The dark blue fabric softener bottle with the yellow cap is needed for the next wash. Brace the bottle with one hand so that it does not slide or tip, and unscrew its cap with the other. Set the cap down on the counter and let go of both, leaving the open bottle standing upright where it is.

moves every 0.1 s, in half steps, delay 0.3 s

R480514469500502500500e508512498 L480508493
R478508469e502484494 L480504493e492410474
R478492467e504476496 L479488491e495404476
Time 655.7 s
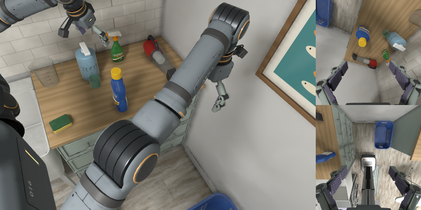C552 R538612349500600500547500412106e485581287 L445621426516594531416497554106e358599394

R478470467e514488503 L479468487e501402480
R480454471e525496509 L479452489500500500500e503390480
R480448473e527492510 L479446491e503384482
R480454475e521482509 L482450495e505392486
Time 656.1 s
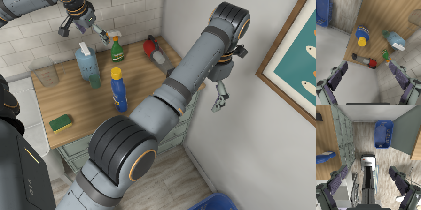C552 R538611349499600499546499411106e484578286 L446620426516594531416496553106e357595393

R480466475e510462501 L482462495e508418494
Re508474500
hold
hold
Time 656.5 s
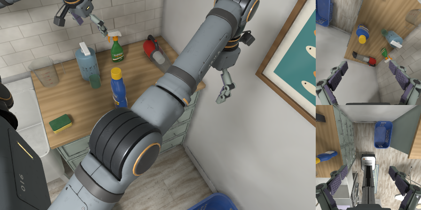C552 R538601349499600499546500411106e485572287 L446610426515594531416496553106e357584392

hold
hold
hold
hold
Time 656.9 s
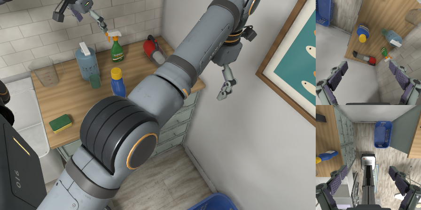C552 R538599349499600499546499411106e484564286 L446608426516594531416496553106e358583393

L478514495500496498500
L480524501500490496500
L483540509500482494500
L491554517502472494500
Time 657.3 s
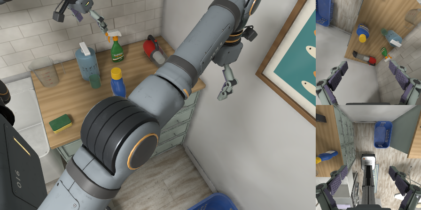C552 R538599349499600499546500411106e484564286 L446608426515594531416496553106e358582393

L507576512497462488500
L507576518503452484500
L509584515505446478500
L507590518508438469500
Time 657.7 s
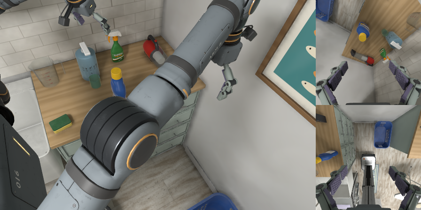C552 R538598349500600499546500411106e484565286 L447612429515593533410499544106e359587395

L509600513508432463500
L511606509505426454500e521574519
L510570533517426447500e531640512
L514596507506414440500
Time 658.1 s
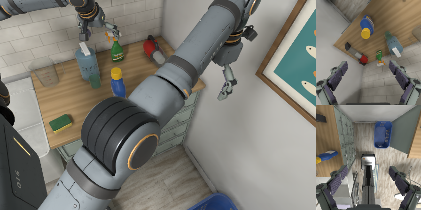C552 R538598348499600499546500411106e484565286 L453625432515591539402510515106e361587396

L516594495504410434500
L518602473498406428500
L518580471497408426500
L516564469495408426500
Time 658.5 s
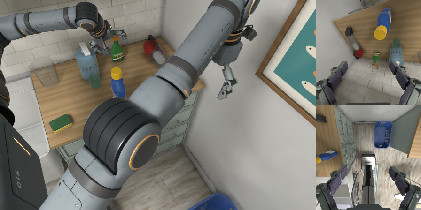C552 R538598349499600499546500411106e484566286 L460639437521584550411538474106e364604399

L512554467494410428500
R478512471 L506548464492414432500
L502540464492420436500
L496532464493426444500
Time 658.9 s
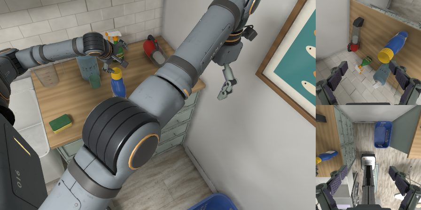C552 R538598349499600499546500411106e484565286 L466653432524576560456564437106e370630394

L492526466495434450500
L490520471495444458500
L491516477496456468500
L489510483497468478500
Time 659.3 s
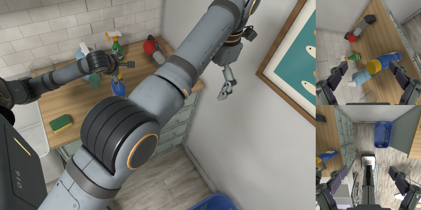C552 R538599349499600499546500411106e484564286 L468660426522572566510566425106e378652381

L491506491499480486500
hold
hold
hold
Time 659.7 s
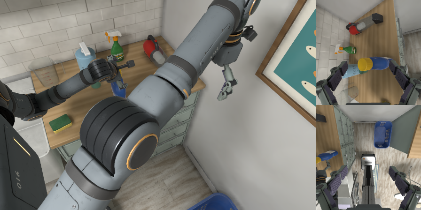C552 R538598348499600499546500411106e484564286 L467662422518570569539559430106e384662369

hold
hold
L492498500500500500500
L490498499
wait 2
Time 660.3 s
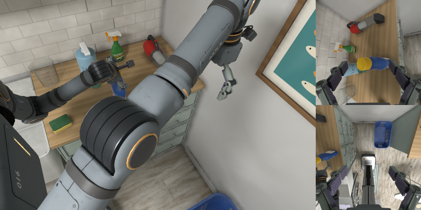C552 R538598349499600499546500411106e484564286 L467663422517570570542559431106e385664367

hold
hold
L492502500500490492500
L492504502499478484500
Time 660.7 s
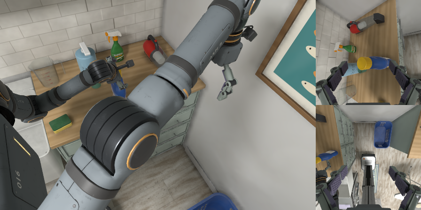C552 R538598349499600499546500411106e484564286 L467662422517570570542559431106e384663368

L492508502498460472500
L490508503500448462500
L490512499499438458500
L488512497501436456500
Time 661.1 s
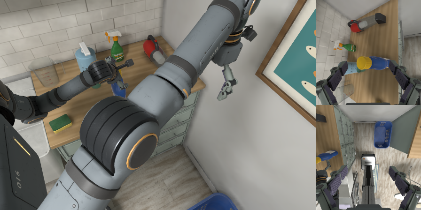C552 R538598349499600499546500411106e484564286 L466663422516569570549556433106e384664367

L488514493501434456500
L487512489503434454500
L487514485503432456500
L487512479505434456500
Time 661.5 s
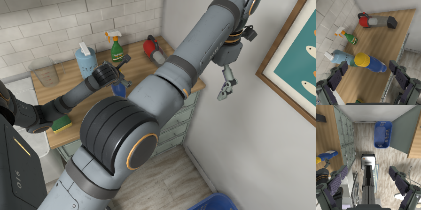C552 R538598349499600499546500411106e484564286 L466665422508567574579541455106e390668360

L489512477506436460500
L488510475508442463500
L491506477506454472500
L493504480505466478500
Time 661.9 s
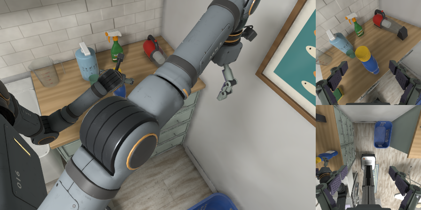C552 R538598349499600499546499411106e484564286 L464667420497566575598518489106e398671350

L495502486503480486500
hold
hold
hold
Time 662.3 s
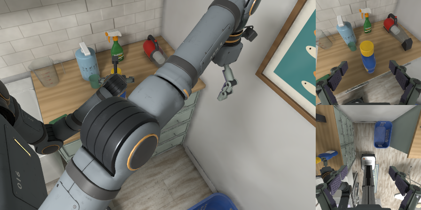C552 R538598348499600499546500411106e484564286 L463668417488565575599503513106e404673341

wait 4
L498502494
hold
hold
hold
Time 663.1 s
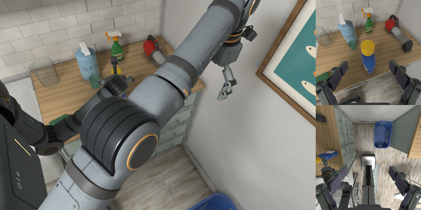C552 R538598348499600499546500411106e483564286 L463668417487564575599500517106e405673340

L495508516500500500486
L490516539
L486524565
L481528577
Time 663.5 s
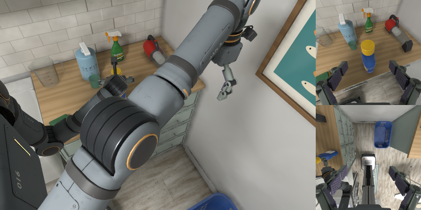C552 R538598349499600499546500411106e484564286 L463668417487564575599500517106e405673340

L480524573
L483520557500500500500
L488510533
hold
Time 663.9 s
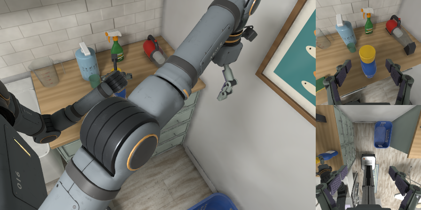C552 R538598349499600499546500411106e483564286 L461672427487564575599500517092e399671351

L496500500
L498500496500500500460
L496502498500500500460
L496502498500500500460
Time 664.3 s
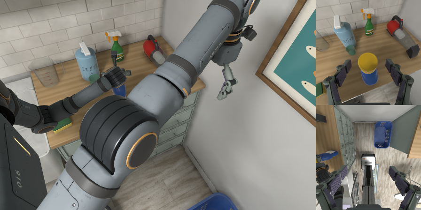C552 R538598349499600499546500411106e484564286 L460673433487565575599500517092e395668359

L494502498502500500460
L496500498502500500460
L496500496500500500460
L496498496500500500460
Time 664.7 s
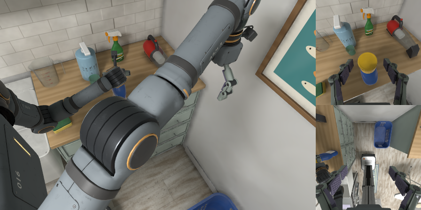C552 R538598349499600499546500411106e484564286 L460674433487565575599500517076e395668360

L496500498500500498490
L496500498500500500490
L496500498500498500490
hold
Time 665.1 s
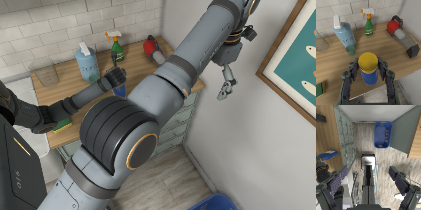C552 R538598349499600499546500411106e484564286 L460674433487564575599500517048e395668359

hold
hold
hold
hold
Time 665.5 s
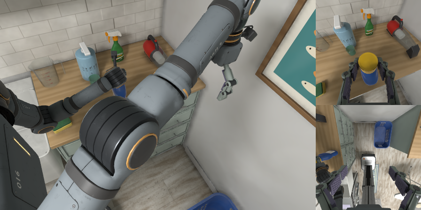C552 R538598349499600499546500411106e484564286 L460674433487564575599500517048e395668359

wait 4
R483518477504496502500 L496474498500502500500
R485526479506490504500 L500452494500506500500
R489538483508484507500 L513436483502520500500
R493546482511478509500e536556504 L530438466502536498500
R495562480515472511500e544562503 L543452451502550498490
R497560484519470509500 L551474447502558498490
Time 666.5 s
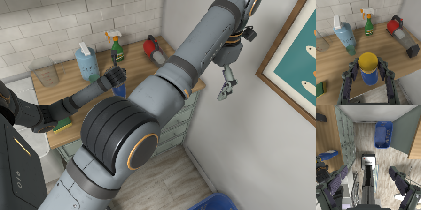C552 R538599349499600500547500412106e484564286 L460673433487565575599501517048e395668361

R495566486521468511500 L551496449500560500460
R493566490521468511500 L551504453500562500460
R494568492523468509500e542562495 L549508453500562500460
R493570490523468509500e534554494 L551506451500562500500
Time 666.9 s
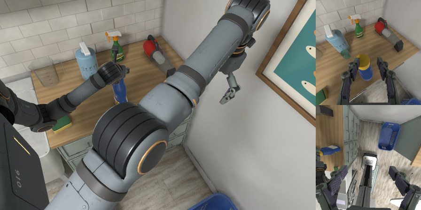C552 R541606351492600506559510420106e487568285 L467663427506564576600500493049e393668360

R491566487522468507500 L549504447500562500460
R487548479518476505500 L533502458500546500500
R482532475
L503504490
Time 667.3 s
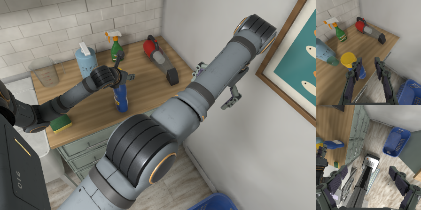C552 R544616354484598515572522434106e492574285 L476663420531564570592500460029e387668360

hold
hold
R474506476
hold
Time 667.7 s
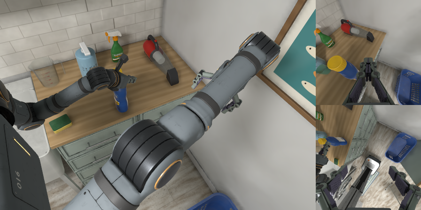C552 R545621354480596521577529444106e494575284 L481663414544564563582501443000e382666362

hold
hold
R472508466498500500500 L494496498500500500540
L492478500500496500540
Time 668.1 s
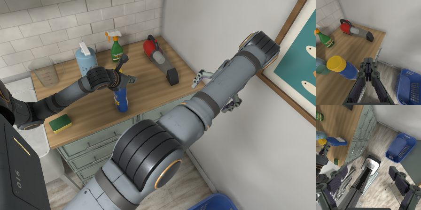C552 R545621355480596521577528443106e494576284 L481664414544564563582500442000e382666362

L490460507500490498540
L479460517500474496540
L468474528500458496540
L458498529498444496540
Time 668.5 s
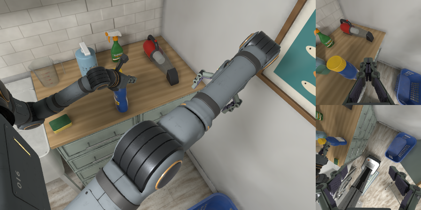C552 R545621354480596520577528443106e494577284 L481663414544564563582500442000e383666362

L451516523498436496540
L447532511498434498540
L444540499500434500540
L443542485500436504527
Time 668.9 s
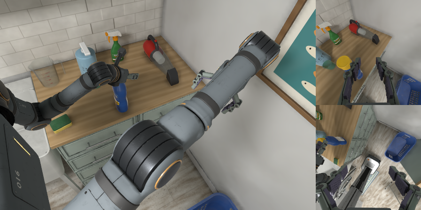C552 R545621354480596520577528443106e494576284 L477658418533564569591498458050e390667361

L447540477500442504500
L456534473500452506500
R472508474 L468524476502464506500
L481516481
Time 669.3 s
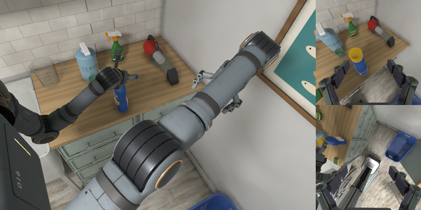C552 R545621354480596520577528443106e494576284 L469663419508565576600497492105e399671349

L489508489
hold
L496502496500498500500
hold
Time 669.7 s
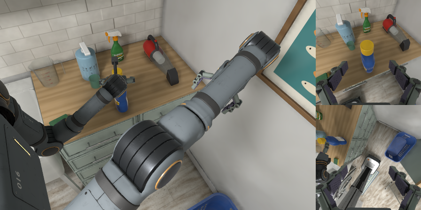C552 R545621354480596520577528443106e494576284 L464667416490565576599499513105e405673339

hold
hold
hold
hold
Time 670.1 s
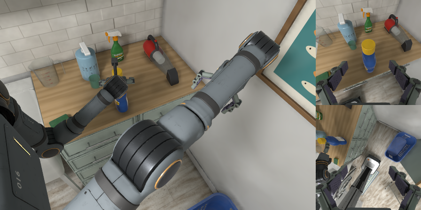C552 R545621354480596520577528443106e494576284 L463668416488564576599500516105e405673338

L500500494
hold
hold
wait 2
L495508518500500500486
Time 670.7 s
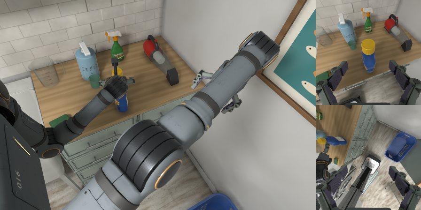C552 R545621354480596520577528443106e494576284 L464668415487564575599500516105e406673338

L491516543
L484524569
L481526583
L483524579
L484520563
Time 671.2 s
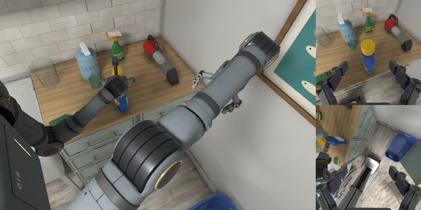C552 R545621354480596520577528443106e494576284 L464669418487564575599500516105e404672341

L488512537
hold
hold
L496500498500500500460
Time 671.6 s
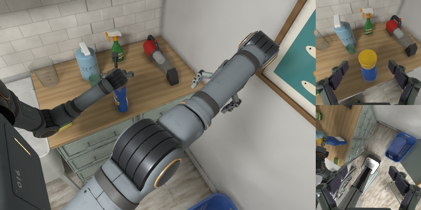C552 R545621354480596520577528443106e494576284 L462673431487565575599500517100e397669357

L496500498500500500460
L496500498500500500460
L496500498502500500460
L496500498502500500460
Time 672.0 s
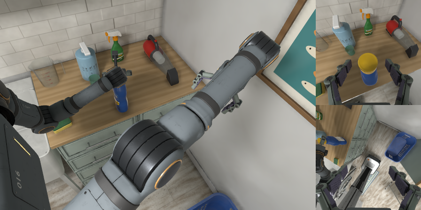C552 R545621354480596520577528443106e494576284 L461674433487565575599500516087e395668359

L496500496500500500460
L496500498500500500490
L496500498500500500490
L496500498500500500490
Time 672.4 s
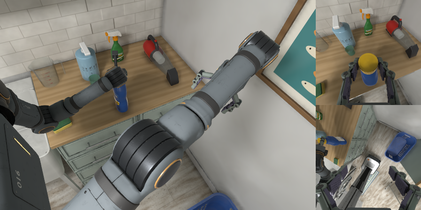C552 R545621354480596520577528443106e494576284 L461674433487564575599500516048e395668359

hold
hold
hold
hold
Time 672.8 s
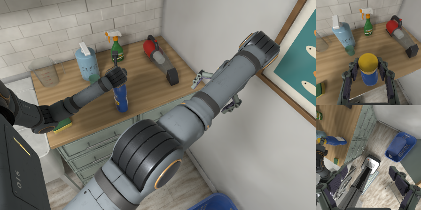C552 R545621354480596520577528443106e494576284 L461674433487564575599500516048e395668359

hold
hold
hold
hold
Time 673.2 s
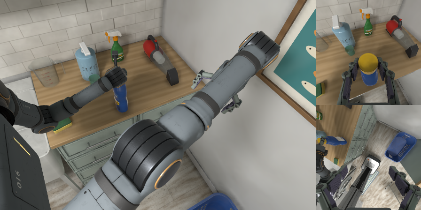C552 R545621354480596520577528443106e494576284 L461674433488565575599500516048e395668360

R476512473504498502500 L496476498
R476518473506496502500 L500454496500504500500
R478526475508492502500 L513438483502520500500
R480532473510490501500 L530436468502536498500
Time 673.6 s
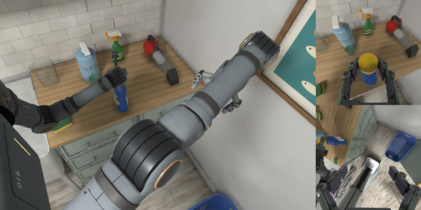C552 R545621354480596520577528443106e494576284 L461674433488565575599500516048e395668360

R478540469512486503500 L541452451502550498500
R478556467514482507500 L547470445502556498500
R478560469516480507500 L549484445502560500500
R478572469517480509500 L551494447502560500500
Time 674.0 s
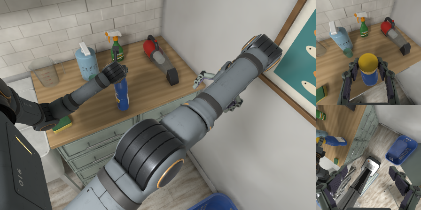C552 R547623355479595523580531448106e494576283 L464666431497565576600501504048e395667361

R487548479522480501500 L551496449500562500500
R482552475522480501500 L551498447500560498500
R480552473524480501500 L547496445500562498500
R478550469524480501500 L547496443502562498500
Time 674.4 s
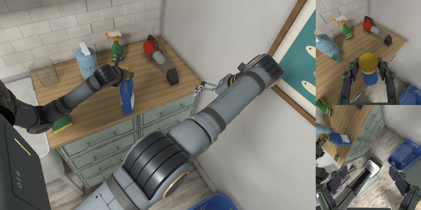C552 R548631355472592529583538460106e498583282 L473664423521565573596501472048e391668359

R480552467524482499500 L547496445502562498500
R480552469524482499500 L547498445500560498500
R480554469522482499500 L549498447500560498500
R463584456514482507500 L547498445500562498500
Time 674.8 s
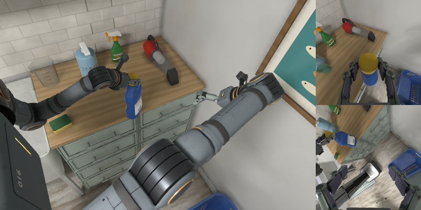C552 R550639355467587536587543475106e500586280 L482664414544565562581501442048e384667361

R438626442501488522500e513640491 L547500445500562498500e525498513
R432636438503492524500e503670486 L547498445500562498500
R420678435507492522500 L547498445500562498500
R468590464532492492500 L547496445500562498500
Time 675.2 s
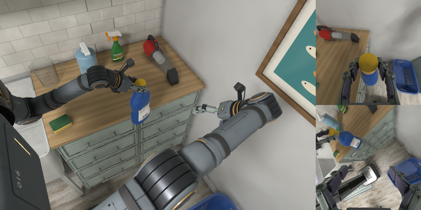C552 R552648354463582543589545489106e503592279 L490665406562565544557500418048e380664366

R511492487548490465500 L547496443500562498500
R542410505557488446500 L544496441500562496500
R542418503551488451500 L544496441500562496500
R528456494542488461500 L547498443500560496500
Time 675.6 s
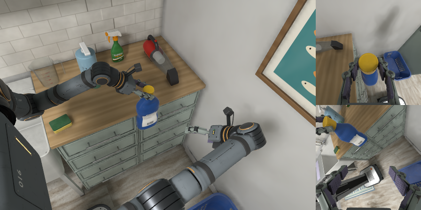C552 R546671349454576545585553497106e501623275 L499665397573565520526500404048e380662369

R507506484533486476500 L547500443500560498500
R503524480529488480500 L549500443500560498500
R498532474527488482500 L549500443500562498500
R494536472525488482500 L547498443500562498500
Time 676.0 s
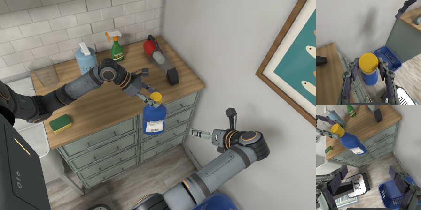C552 R551666349466572560593533513106e498634271 L507666389576565494493500400048e388663368

R490536471525488480500 L542498441500560498500
R490536471523488481500 L543498443500560498500
R488536471523488481500 L543500443500560498500
R488536469523488481500 L543502443500560498500
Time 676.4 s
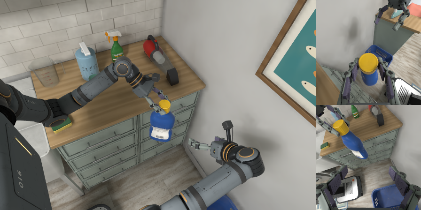C552 R551675346466567566594525524106e496642266 L516667380569565469459500409048e403664365

R488536469521490481500 L543502443500560500500
R486532469521490481500 L543500443500558500500
R484528471519492483500 L541500443500558500500
R484524473515494485500 L539500444500558498500
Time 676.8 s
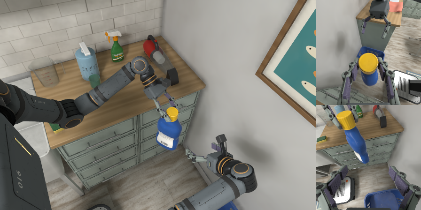C552 R550684341467562571594513532106e493648261 L523668371555564447431500428048e420661362

R487518477513494487500 L537494448500556496500
R487512481511496489500 L533484452502550494500
R491508485509496489500 L526480462504538494500
R491504487507498492500 L514480471506528494500
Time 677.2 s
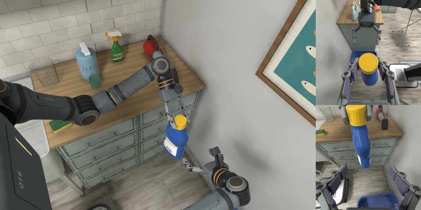C552 R548690337468558575593503537106e490654256 L531669363534564432411500455048e436652360

L503480482504516494500
hold
R494492496
hold
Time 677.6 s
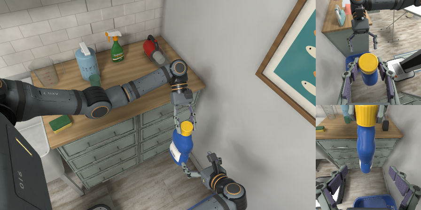C552 R547693335469556577592497539106e488657253 L536670357518564425403500476048e448639359

hold
L500462500
hold
R488498507
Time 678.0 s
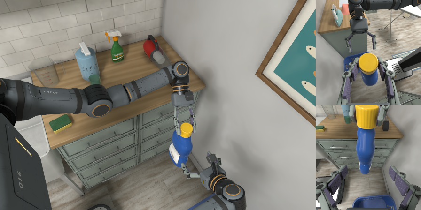C552 R547693335469556577592497539106e487657253 L536671356516564425402498478048e450636359

R480504525
R469510546 L498460500
R462516562502500496500
R456518571
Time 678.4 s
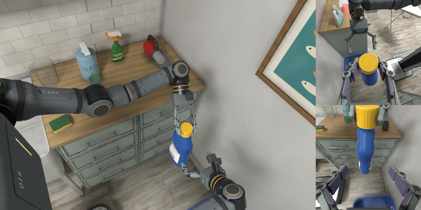C552 R547693336469556577592497539106e487657253 L536671356516564425402498478048e450636359

R457520575 L500462500
R460516567502500498500
R465510554502500498460
R474502534502500496460
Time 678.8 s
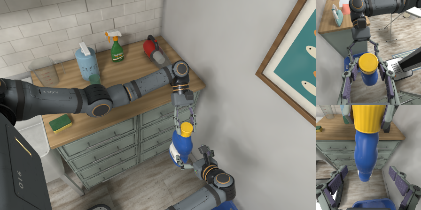C552 R542697346470555577592496539106e485657258 L536671357516564425403498478048e450636359

R483494515502500496460
R492488502
R496482498504500496460
R500478498504500496460
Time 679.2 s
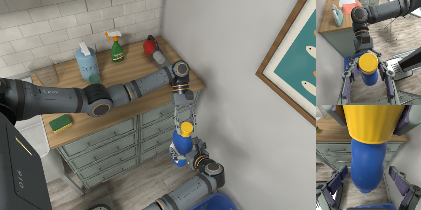C552 R537701355469556577592496540105e483655265 L536671357516564425403498478048e450636359

R500478498504500496460
R502476498504500494460
R502474498504502494490 L500458498505500488526
R502474498504502494490 L500460496
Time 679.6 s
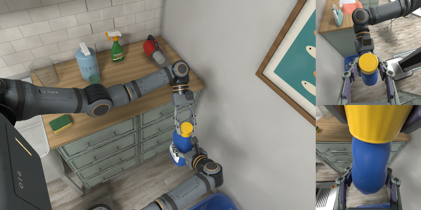C552 R536702355468556577592497540065e483655265 L536671357516564425403499478048e450636359

R502474498504502494490
hold
R500472498506500496500
hold
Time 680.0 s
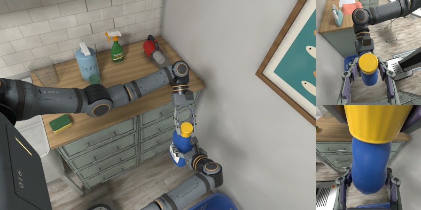C552 R536702355469556577592497539065e483655265 L536671357516564425402499478052e450636359

R498478496 L500466498507500488512
R500480500 L502466500515508483500
R502478506504504498500 L504464506530518472500
R507476512504508496500 L509462511548536463500
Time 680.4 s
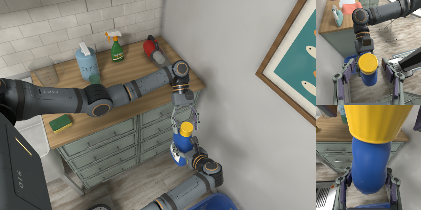C552 R537701356470556577592496539065e483655265 L536670357516564425402499478075e450636359

R507478514502512498500 L511460519563552454500
R507478518504512498500 L513460521571564454500
R509478519504512498500 L516460525575572455500
R511476521504514498500 L516462525576578461500
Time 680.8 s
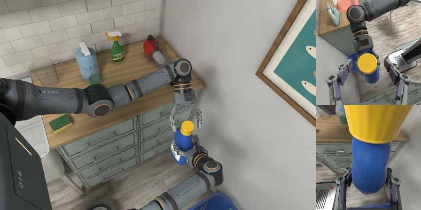C552 R538701357471556578593496537065e483654266 L537670358514572432401510490086e451635358

R511476519504514498500 L518466527574582467500
R509476519504514498500 L516470527573584476500
R507474520504512496500 L516472527569586482500
R507474518504512496500 L511474523561578488500
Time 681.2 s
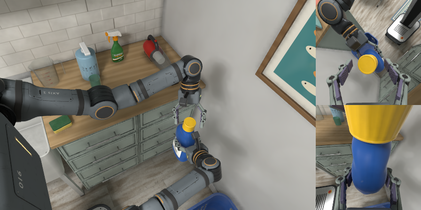C552 R540701361476555580595496531065e483653268 L539669362509589455408525530086e456631353

R505472514504510496500 L509474519550564493500
R502472506 L505472512536542494500
hold
L498470502
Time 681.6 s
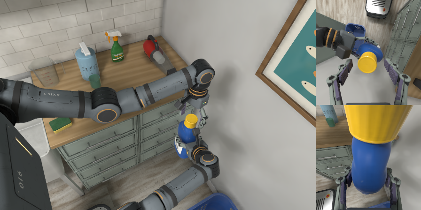C552 R542701366482555581597497524065e483652270 L542669367501599489439509579086e460626347

hold
R496470496
hold
hold
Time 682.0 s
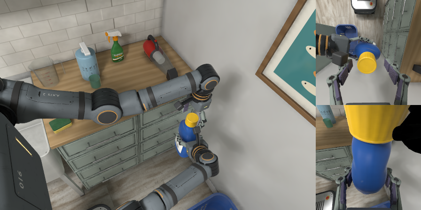C552 R543701367483556582598497522065e483651270 L542669368498600499451500587086e461624344

hold
R498468494 L500464498
R498466492 L500462498
R498464492
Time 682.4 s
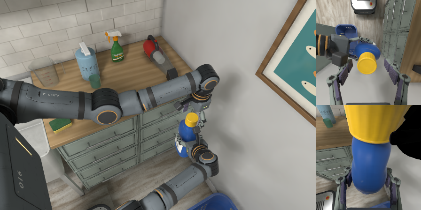C552 R542701367483556581598497522065e484651271 L542669368498600499451500587086e461624344

L498462500
hold
L498464500
R498470496
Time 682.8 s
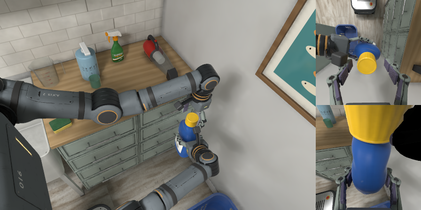C552 R542700366483556581598497522065e483651270 L542669368498600499451500587086e461624344

hold
L500466498505500488484
L502470494505502488500
L503470490505502488460
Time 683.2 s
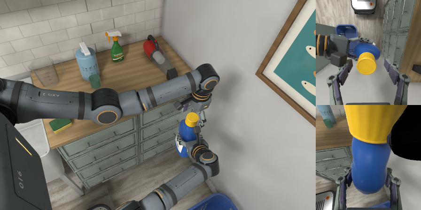C552 R543700366483555582598497522065e483651270 L542669368498600499451500587086e461624344

L504470492503502488460
L502468496503500488460
L498468498503500488460
L498468500503500488490
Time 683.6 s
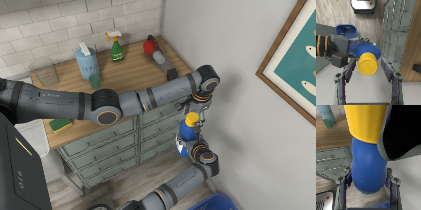C552 R543700367483556582598497522065e483651270 L543669367498600500451499587064e461624344

R496472496506500496500 L498468498503500488490
L498468498503494488490
L500466498503478488500
L498466498503456488500
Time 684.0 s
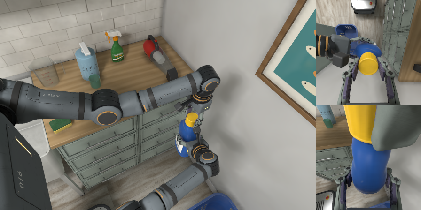C552 R542700366483556581598497522065e483651270 L543669367498600500451499587048e461624343

L498472498501430488500
L498474500501402488500
L498474500501378488500
R492478493504506500500 L498474500501360488500
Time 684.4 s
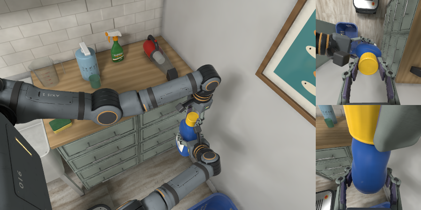C552 R543699367482555582597495524065e484650271 L543668367498600500442499582048e462624343

L496474500503352488500
L498468502503350488500
L500462504503350488500
L502460506503348486500
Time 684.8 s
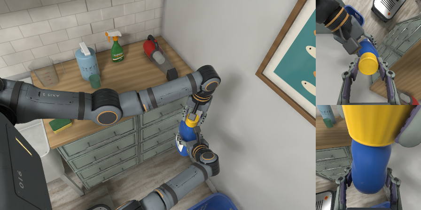C552 R543700367484555582597496522065e484651271 L543670366498600499405498530048e462624343

L502458506503348486500
L504458506503348486500
L504454506503348486500
L506452506503348486500
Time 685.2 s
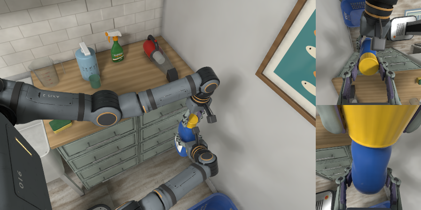C552 R542701367484556581597496522065e483651270 L542671366498600499413498451048e461625343

L504456506503348486500
L502460504501350486500
L500464504501350486500
R496470492 L500468504501350488500
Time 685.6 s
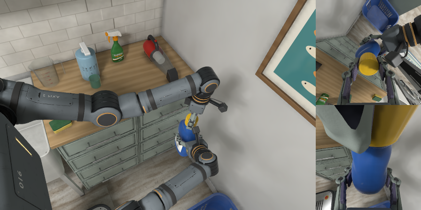C552 R542701367484556581598496522065e483651270 L542670366498600500477499403048e461625343

L500466504501348488500
L500466504503348488500
L498470504503348488500
L498470504503350488500
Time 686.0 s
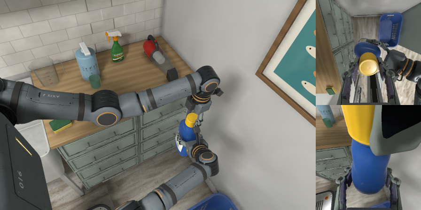C552 R543700367484555582598496522065e483651270 L543669366498600499556500417048e461625343

L500468506503350488500
L502464508505348488500
L502460508505348488500
L502458508505348488500
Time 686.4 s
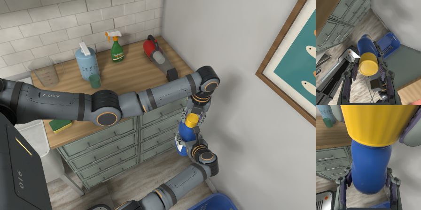C552 R542701367484555582597496522065e483651270 L542670366498600498599501484048e461625343

L502458508505348488500
L504456508503352486500
L502464506503366486500
L500470504503386488500
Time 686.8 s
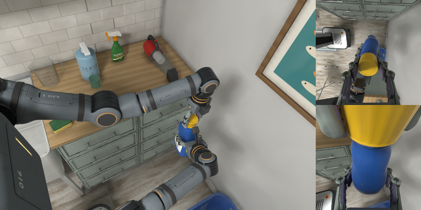C552 R542701367484556581597495522065e483651271 L542670366498600499579502561048e461625343

L498474504503408488500
L498470504505434488500
L496468502505460488500
L498462504
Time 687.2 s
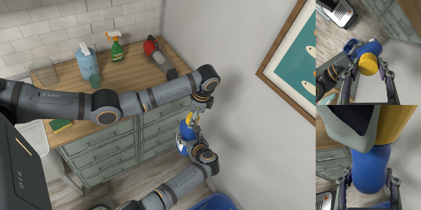C552 R543699367484555582598496521065e483651271 L543668366499600499519502598047e461624343

L500454504
L500452504
L500456502
hold
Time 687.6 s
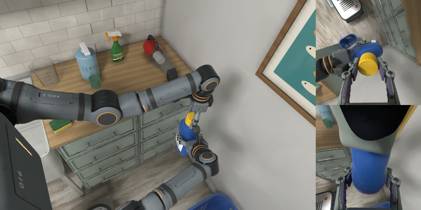C552 R543700367484555582598496521065e483651270 L543669367499600499497501600047e461625343

hold
hold
hold
L500452500
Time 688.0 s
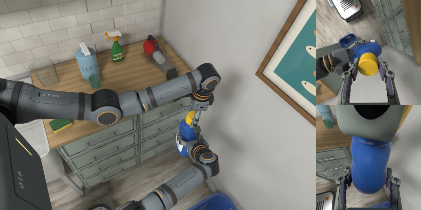C552 R543700367484555582598497521065e483651270 L543667367499600499496500600047e461624343

L498440500
L498428500
L498426498
L500432498
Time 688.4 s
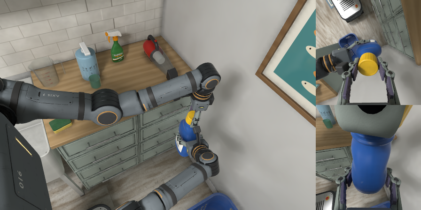C552 R543700367484555582598497521065e483651270 L543666367499600499496500600047e461624343

L498438502
R498470496 L491456517505494482500
L478474535505488478500
L459490551506482472500
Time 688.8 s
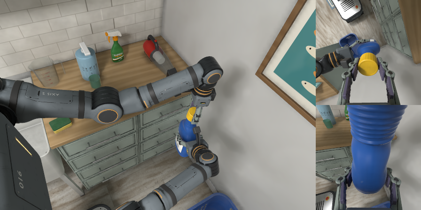C552 R543700366484555582598497521065e483652270 L543660367499600500496500600047e462622344

L438492564508480467500
L420490573514478463500
L411506586518486467500
L412532596524496472500
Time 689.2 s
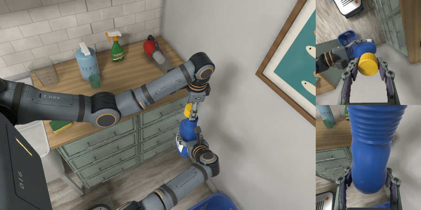C552 R543700367484555582598497521065e483651270 L539660372507600501490500599047e460628344

L414564603529510482500
L412584608535520490500
L406586608542530493500
L398578604548536497500
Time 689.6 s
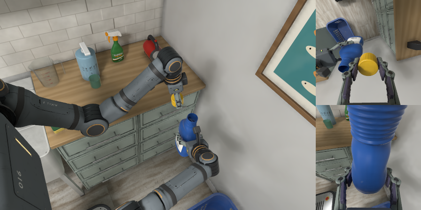C552 R542699367484555582598497521065e483651270 L526662387525596511483494598047e448647346

L389566593552544499500
L387554579554550503500
L389546559553556509500
L396544540549560515500
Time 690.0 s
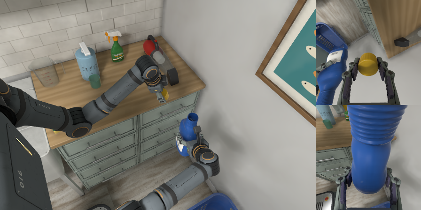C552 R543699367484555582598497521065e483651270 L512675405532591527498472596047e429660352

L403548522543564519500
L408554510538566524500
R496480492 L408562500528568530500
L403572494520568535500
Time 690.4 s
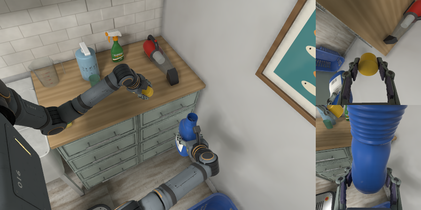C552 R543699367484555582598496521065e483651270 L495683415539582541528447580047e404668358

L395584492510566539500
L383592495503564544500
L372596502495558546500
R494484492 L360596511487552549500
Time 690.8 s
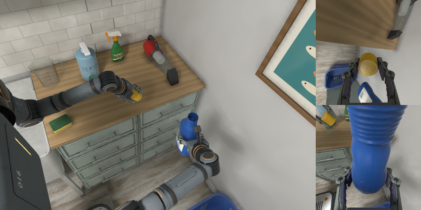C552 R543698367484555582598496521065e483651270 L481694415541583539563444553047e381665364

L351588521483544547500
L343576528479538547500
L342558534477534544500
L346542538476530540500
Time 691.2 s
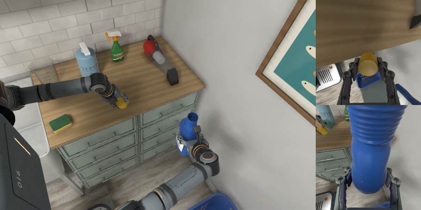C552 R543698367485554582598496521065e483651270 L462709415529592524589464529047e365655372

L366526536480524531500
L390514531484518525500
L419512525489512517500
L441518518495508510500
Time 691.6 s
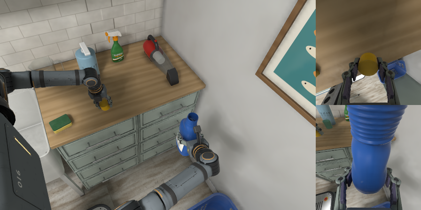C552 R543699367485555582598496521065e484651270 L439720421510599508599489513047e358641381

L463528510498504506500
L478536503
L488540497
L494538494502500500500
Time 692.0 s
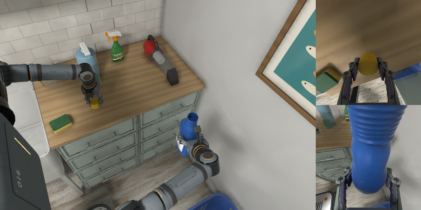C552 R543699367485555582598496521065e484651270 L427723425501600500600499506047e357636385

L494526492
hold
hold
L492498498
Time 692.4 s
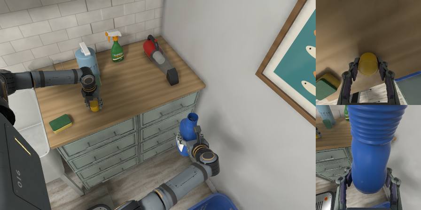C552 R543699367485555582598496521065e484651270 L426730426499600500600501505047e359643381

R492484493
hold
L492496498500500500524
hold
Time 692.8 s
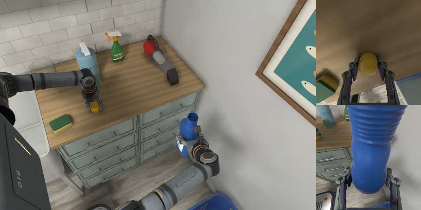C552 R543699367485555582598496521065e484651270 L426731425500600500600500505047e360644379

R491484491
hold
hold
hold
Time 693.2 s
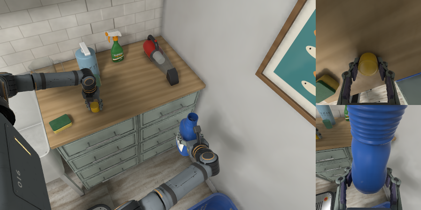C552 R543699367485555582598496521065e484651270 L426731425499600499600501505050e360645379

hold
hold
R489484485502496498500 L492484500502498500518
R482486473502490498500 L488460507504498498500
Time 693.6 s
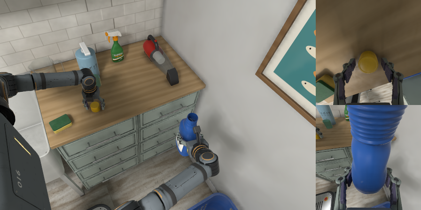C552 R543699367485555582598496521065e483651270 L426731425499600499600501505071e360645379

R473490456500482498500 L488436505504502498500
R466490442502474498500 L494418494504508498500
R466488438502474498500 L512430473506526496500
R471486446504476496500 L541462451511552489500
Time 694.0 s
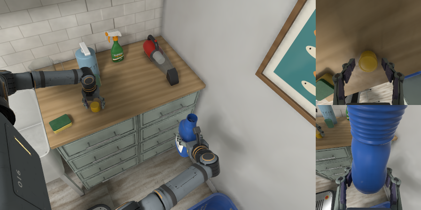C552 R542699365482555582597496524065e483652270 L426728426500600500600500505077e359643380

R480486461502484496500 L568492438519578483500
L590502430527592478500
L606494431537596476500
R492490493502498500500 L616478433543596475500
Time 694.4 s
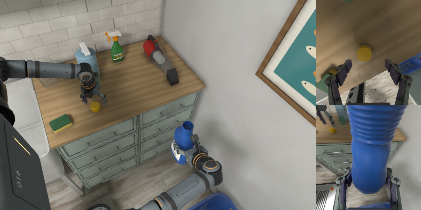C552 R538700357472556578593496536065e483654266 L429719423502600502600498493089e356631386

L624458438549592475500
L631438446555590477500
L638424457557588480500
L643418471557586488500
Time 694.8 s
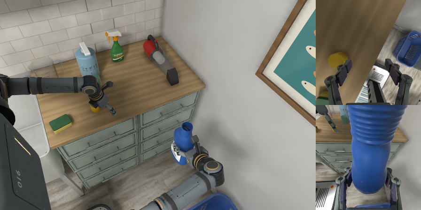C552 R537699356470556577592495539065e483655265 L448719411521597515578493437089e356644377

L647428481546586497500
L655446480526588506500
L658462468503590510500
L659468450481594509500
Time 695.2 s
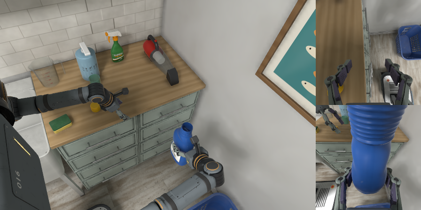C552 R537699355470556577592495539065e483655265 L471707404541587528538511408089e364660363

L650456431466596502500
L637436417460596494500
L621414408459592486500
L604394405461588478500
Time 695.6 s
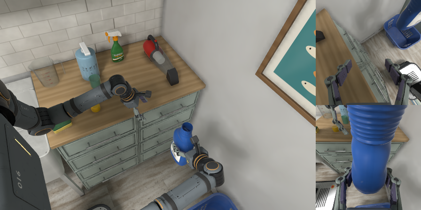C552 R537700356469556577592496539065e483655265 L497701400546589507489513401089e392669358

L587382409464584472500
L571374412468578468500
R498480496 L555380422472570468500
L542398431476558471500
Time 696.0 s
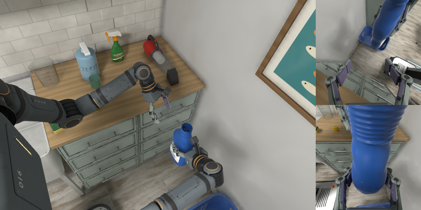C552 R536701355469556577592497540065e483655265 L518688386543582464441495419089e419661362

L536426438483548477500
L534456438491538483500
L534478434497534488500
L534488428502532492500
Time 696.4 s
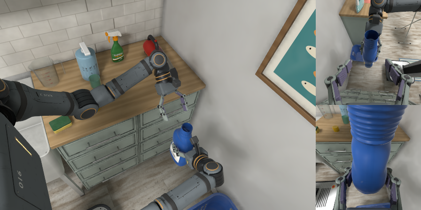C552 R537701355469556577592497540065e483655265 L528670374536568436414497449089e435650365

L530490428504530492500
L522488435505526492500
R498480494 L513486449505520492460
L504480468505510492460
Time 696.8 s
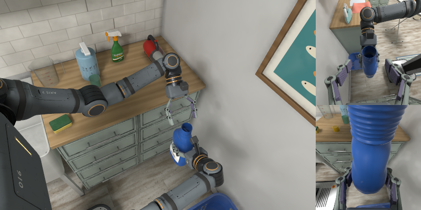C552 R536701355469556577592497540065e483655265 L534668364525564427406500467089e445641363

L499474484505504492460
L498470494505500490460
L498468498505500490460
L498466498505500488460
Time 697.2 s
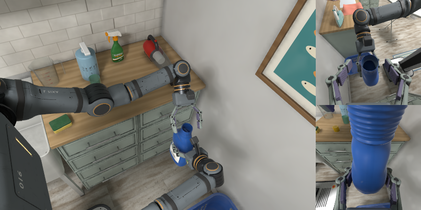C552 R536701355469556577592497540065e483655265 L537670356516564425402499478084e451635359

L498466496507498488460
L500468496507498488460
L498472496507498490490
L500470496505498490490
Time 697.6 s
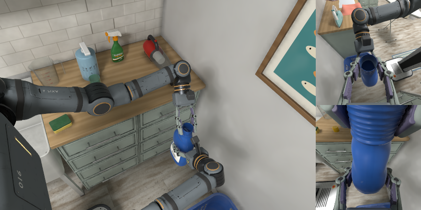C552 R537700356469556577592497539065e483655265 L537670356516563424402499479042e451634359

L500470496505498488490
hold
hold
hold
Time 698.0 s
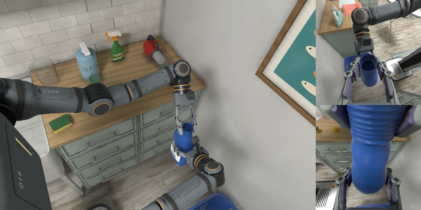C552 R537700355469556577592497539065e483655265 L537670356516564424402499478042e451635359

L500468496
hold
R492486495504500498500
R492486495
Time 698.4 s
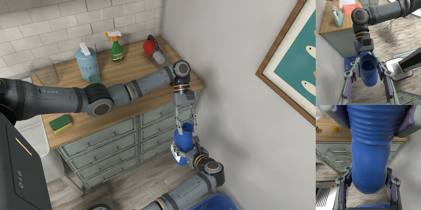C552 R537700355469556577592496540065e483654265 L537670356516563424402499478042e451635359

hold
hold
R494484496504500496527
hold
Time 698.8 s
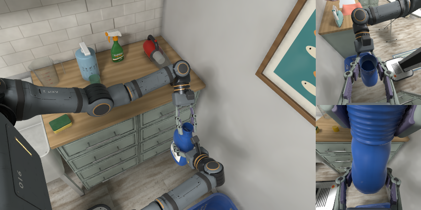C552 R537700356469556577592496540065e483654265 L537670356516564424402499478042e451635359

hold
hold
L504454498507500488500
R498486492 L500462498
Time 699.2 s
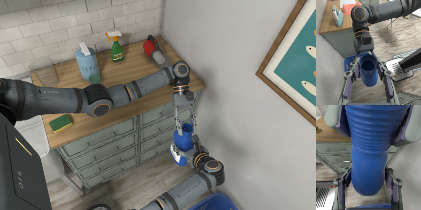C552 R537699356469555577592495540074e483654266 L536672356516563424403498478042e450636359

R499484490504500496514
R506478474502500496500
R515474451 L496464500505498488500
R527464422500502496500 L490466507505488490500
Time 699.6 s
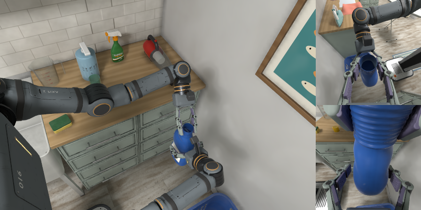C552 R537700356469556577592496540092e483655265 L537670356516564425402499478042e451635359

R538454399 L481472513504478492500
R545442387500500496500 L468478526502462496500
R547434383498500494500 L458478537502452496500
R543430389496500494500 L453476545502444496500
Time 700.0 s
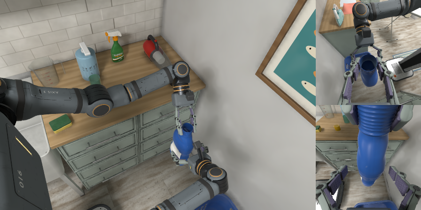C552 R539699348469556577592497539106e483657262 L536671357518564425403498475042e450636359

R538432397494500494500 L451474549502442494500
R529444418494500496500 L449478551502440496500
R522460437 L447486549500440498500
R512478461 L445488549498440500500
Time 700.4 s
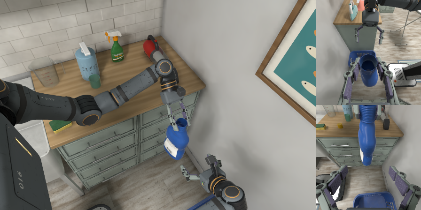C552 R547690330471559575592496539106e485659250 L531670363537565434413499450042e439650359

L447486549500442500500
R499496490500500498500 L447488551500442500500
L445490551500440500500
L445490551500440498500
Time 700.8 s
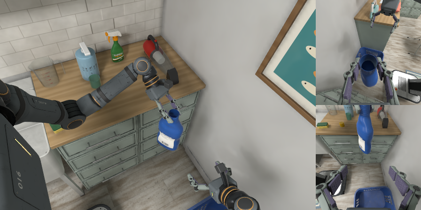C552 R551684321471561574592496539106e489658244 L523667371558564450435500424042e422660361

R496500494 L445490549500440498500
L445490549502440500500
L445490551502440500500
L443490552502440500500
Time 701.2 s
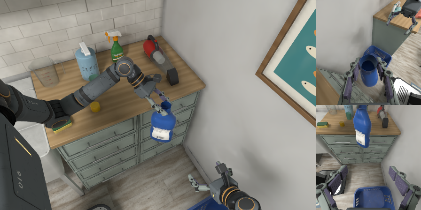C552 R551683320471561574592496539106e489658243 L516666379570564469460499409042e406665364

L441492554500440500500
L439492554500438500500
L439492554502438498500
L439490554502438498500
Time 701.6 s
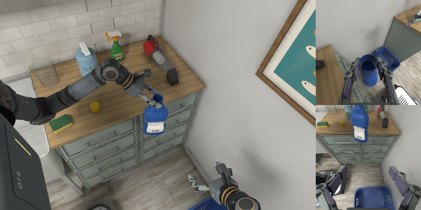C552 R551683320471561574592496539106e489658243 L507665388576565497496500400042e391664367

L439490554502438500500
L439490554500438500500
L439492554502438500500
L439492552502438498500
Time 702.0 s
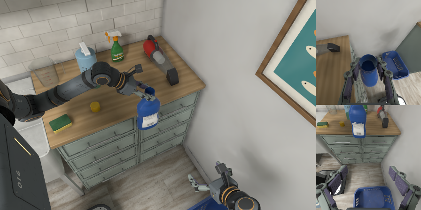C552 R551683320471561574592495539106e489658243 L498665397573564522529500404042e381663368

L437492552502438500500
L437494550500438500500
L439494550500438500500
L439494548500438498500
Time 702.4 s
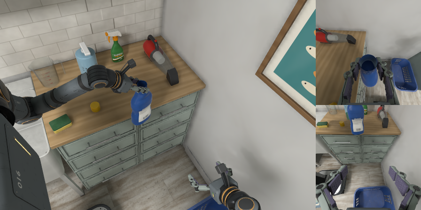C552 R551683320472561574592496539106e489658243 L490664406562564545559500419042e380663366

L439494548500436500500
L439496548500436500500
L437496548500436500500
L439496546500438500500
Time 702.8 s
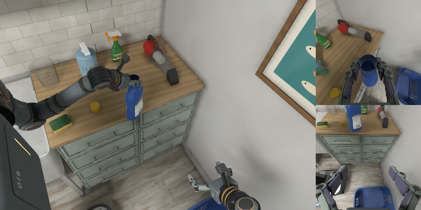C552 R551683320472561574592495539106e489658243 L481663414543565563582500443042e384667361

L437496546500438500500
L437496544502438500500
L439498544500440500500
L444504537500444500500
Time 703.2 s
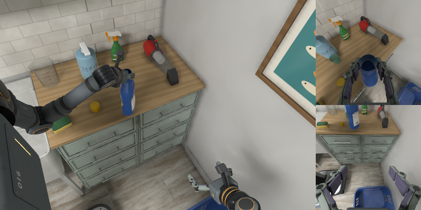C552 R551683320472561574592495539106e489658243 L473663423520565574597500474042e390668359

L450512533500450500500
L461526522500462500500
L473540512500476500500
L482544503
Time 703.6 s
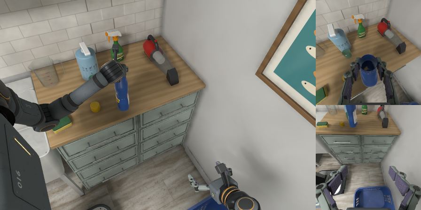C552 R551683320472561574592495539106e489658243 L464664430495565576600500506042e396667361

L488542497498494502500
L492528495
hold
hold
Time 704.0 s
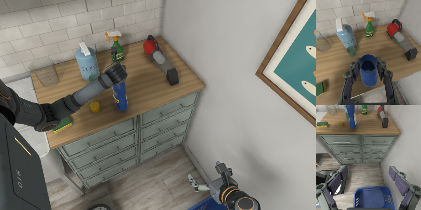C552 R551683320472561574592495539106e489658243 L460670434485564575598499520042e397667361

hold
hold
hold
hold
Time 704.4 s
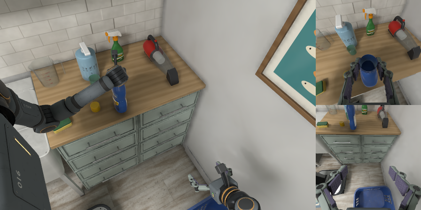C552 R551683320472561574592495539106e489658243 L460673433484565574598500520042e396668360

R496502492
R496504492 L494498494
R496506492
hold
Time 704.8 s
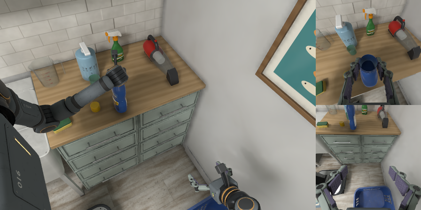C552 R551683320472561574592495539106e489658243 L460673433484565574598500520042e396668360

hold
hold
L496500496502500500528
hold
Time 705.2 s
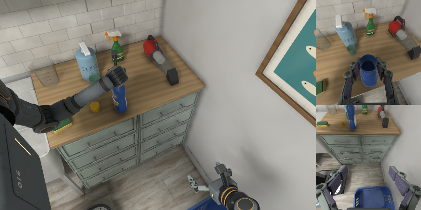C552 R551684320472561574592495539106e489658243 L460674433484565575598500520042e396668360

hold
hold
hold
hold
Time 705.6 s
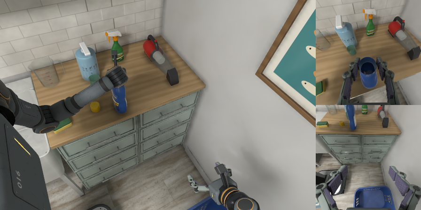C552 R550684320472561574592495539106e489658243 L460673433484564575598500520051e396668360

R498500496 L496502500500498500536
L497492486
L500480466
L506460440
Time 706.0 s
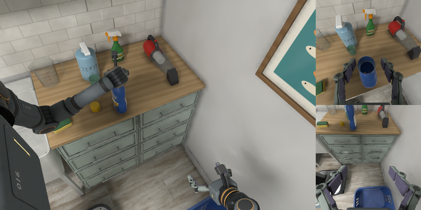C552 R551684320472561574592495539106e489658243 L460674433484564575598500520071e396668359

L513444417
L516432409
L516428409500500500500
L513436423
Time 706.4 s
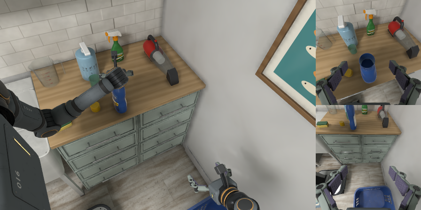C552 R550684320472561574592495539106e489658243 L461670428484564575598500521106e399669356

L510450441
L504470464
L501486480
hold
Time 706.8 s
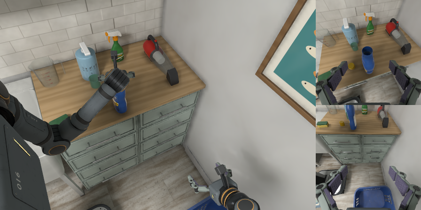C552 R551684320472561574592495539106e489658243 L464659414485564575598500520106e411671340

hold
L498500498
hold
hold
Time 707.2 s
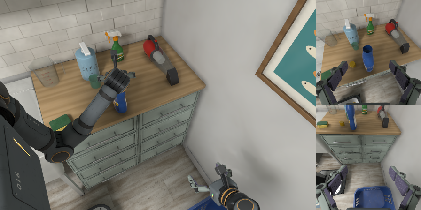C552 R551684320472561574592495539106e489658243 L464656411484564575598500520106e416670333

hold
L500502496
hold
hold
L500502498
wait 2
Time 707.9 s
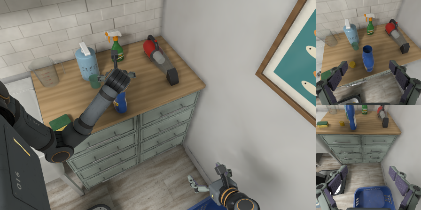C552 R551684320472561574592495539106e489658243 L465656411484564575598500521106e417670333

hold
hold
hold
hold
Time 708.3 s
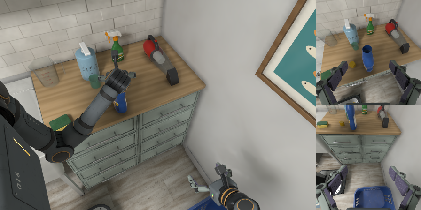C552 R551684320472561574592495539106e489658243 L465656411484564575598500521106e417670333

hold
hold
hold
hold
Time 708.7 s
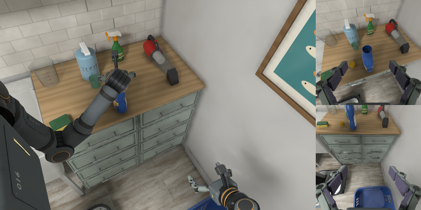C552 R551684320472561574592495539106e489658243 L465656411484564575598500521106e417670333

hold
hold
hold
hold
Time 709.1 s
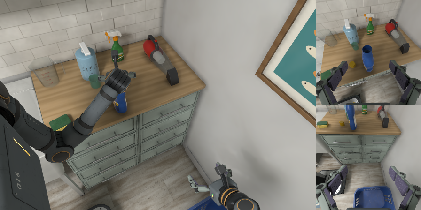C552 R551684320472561574592495539106e489658243 L465656411484564575598500521106e417670333

done
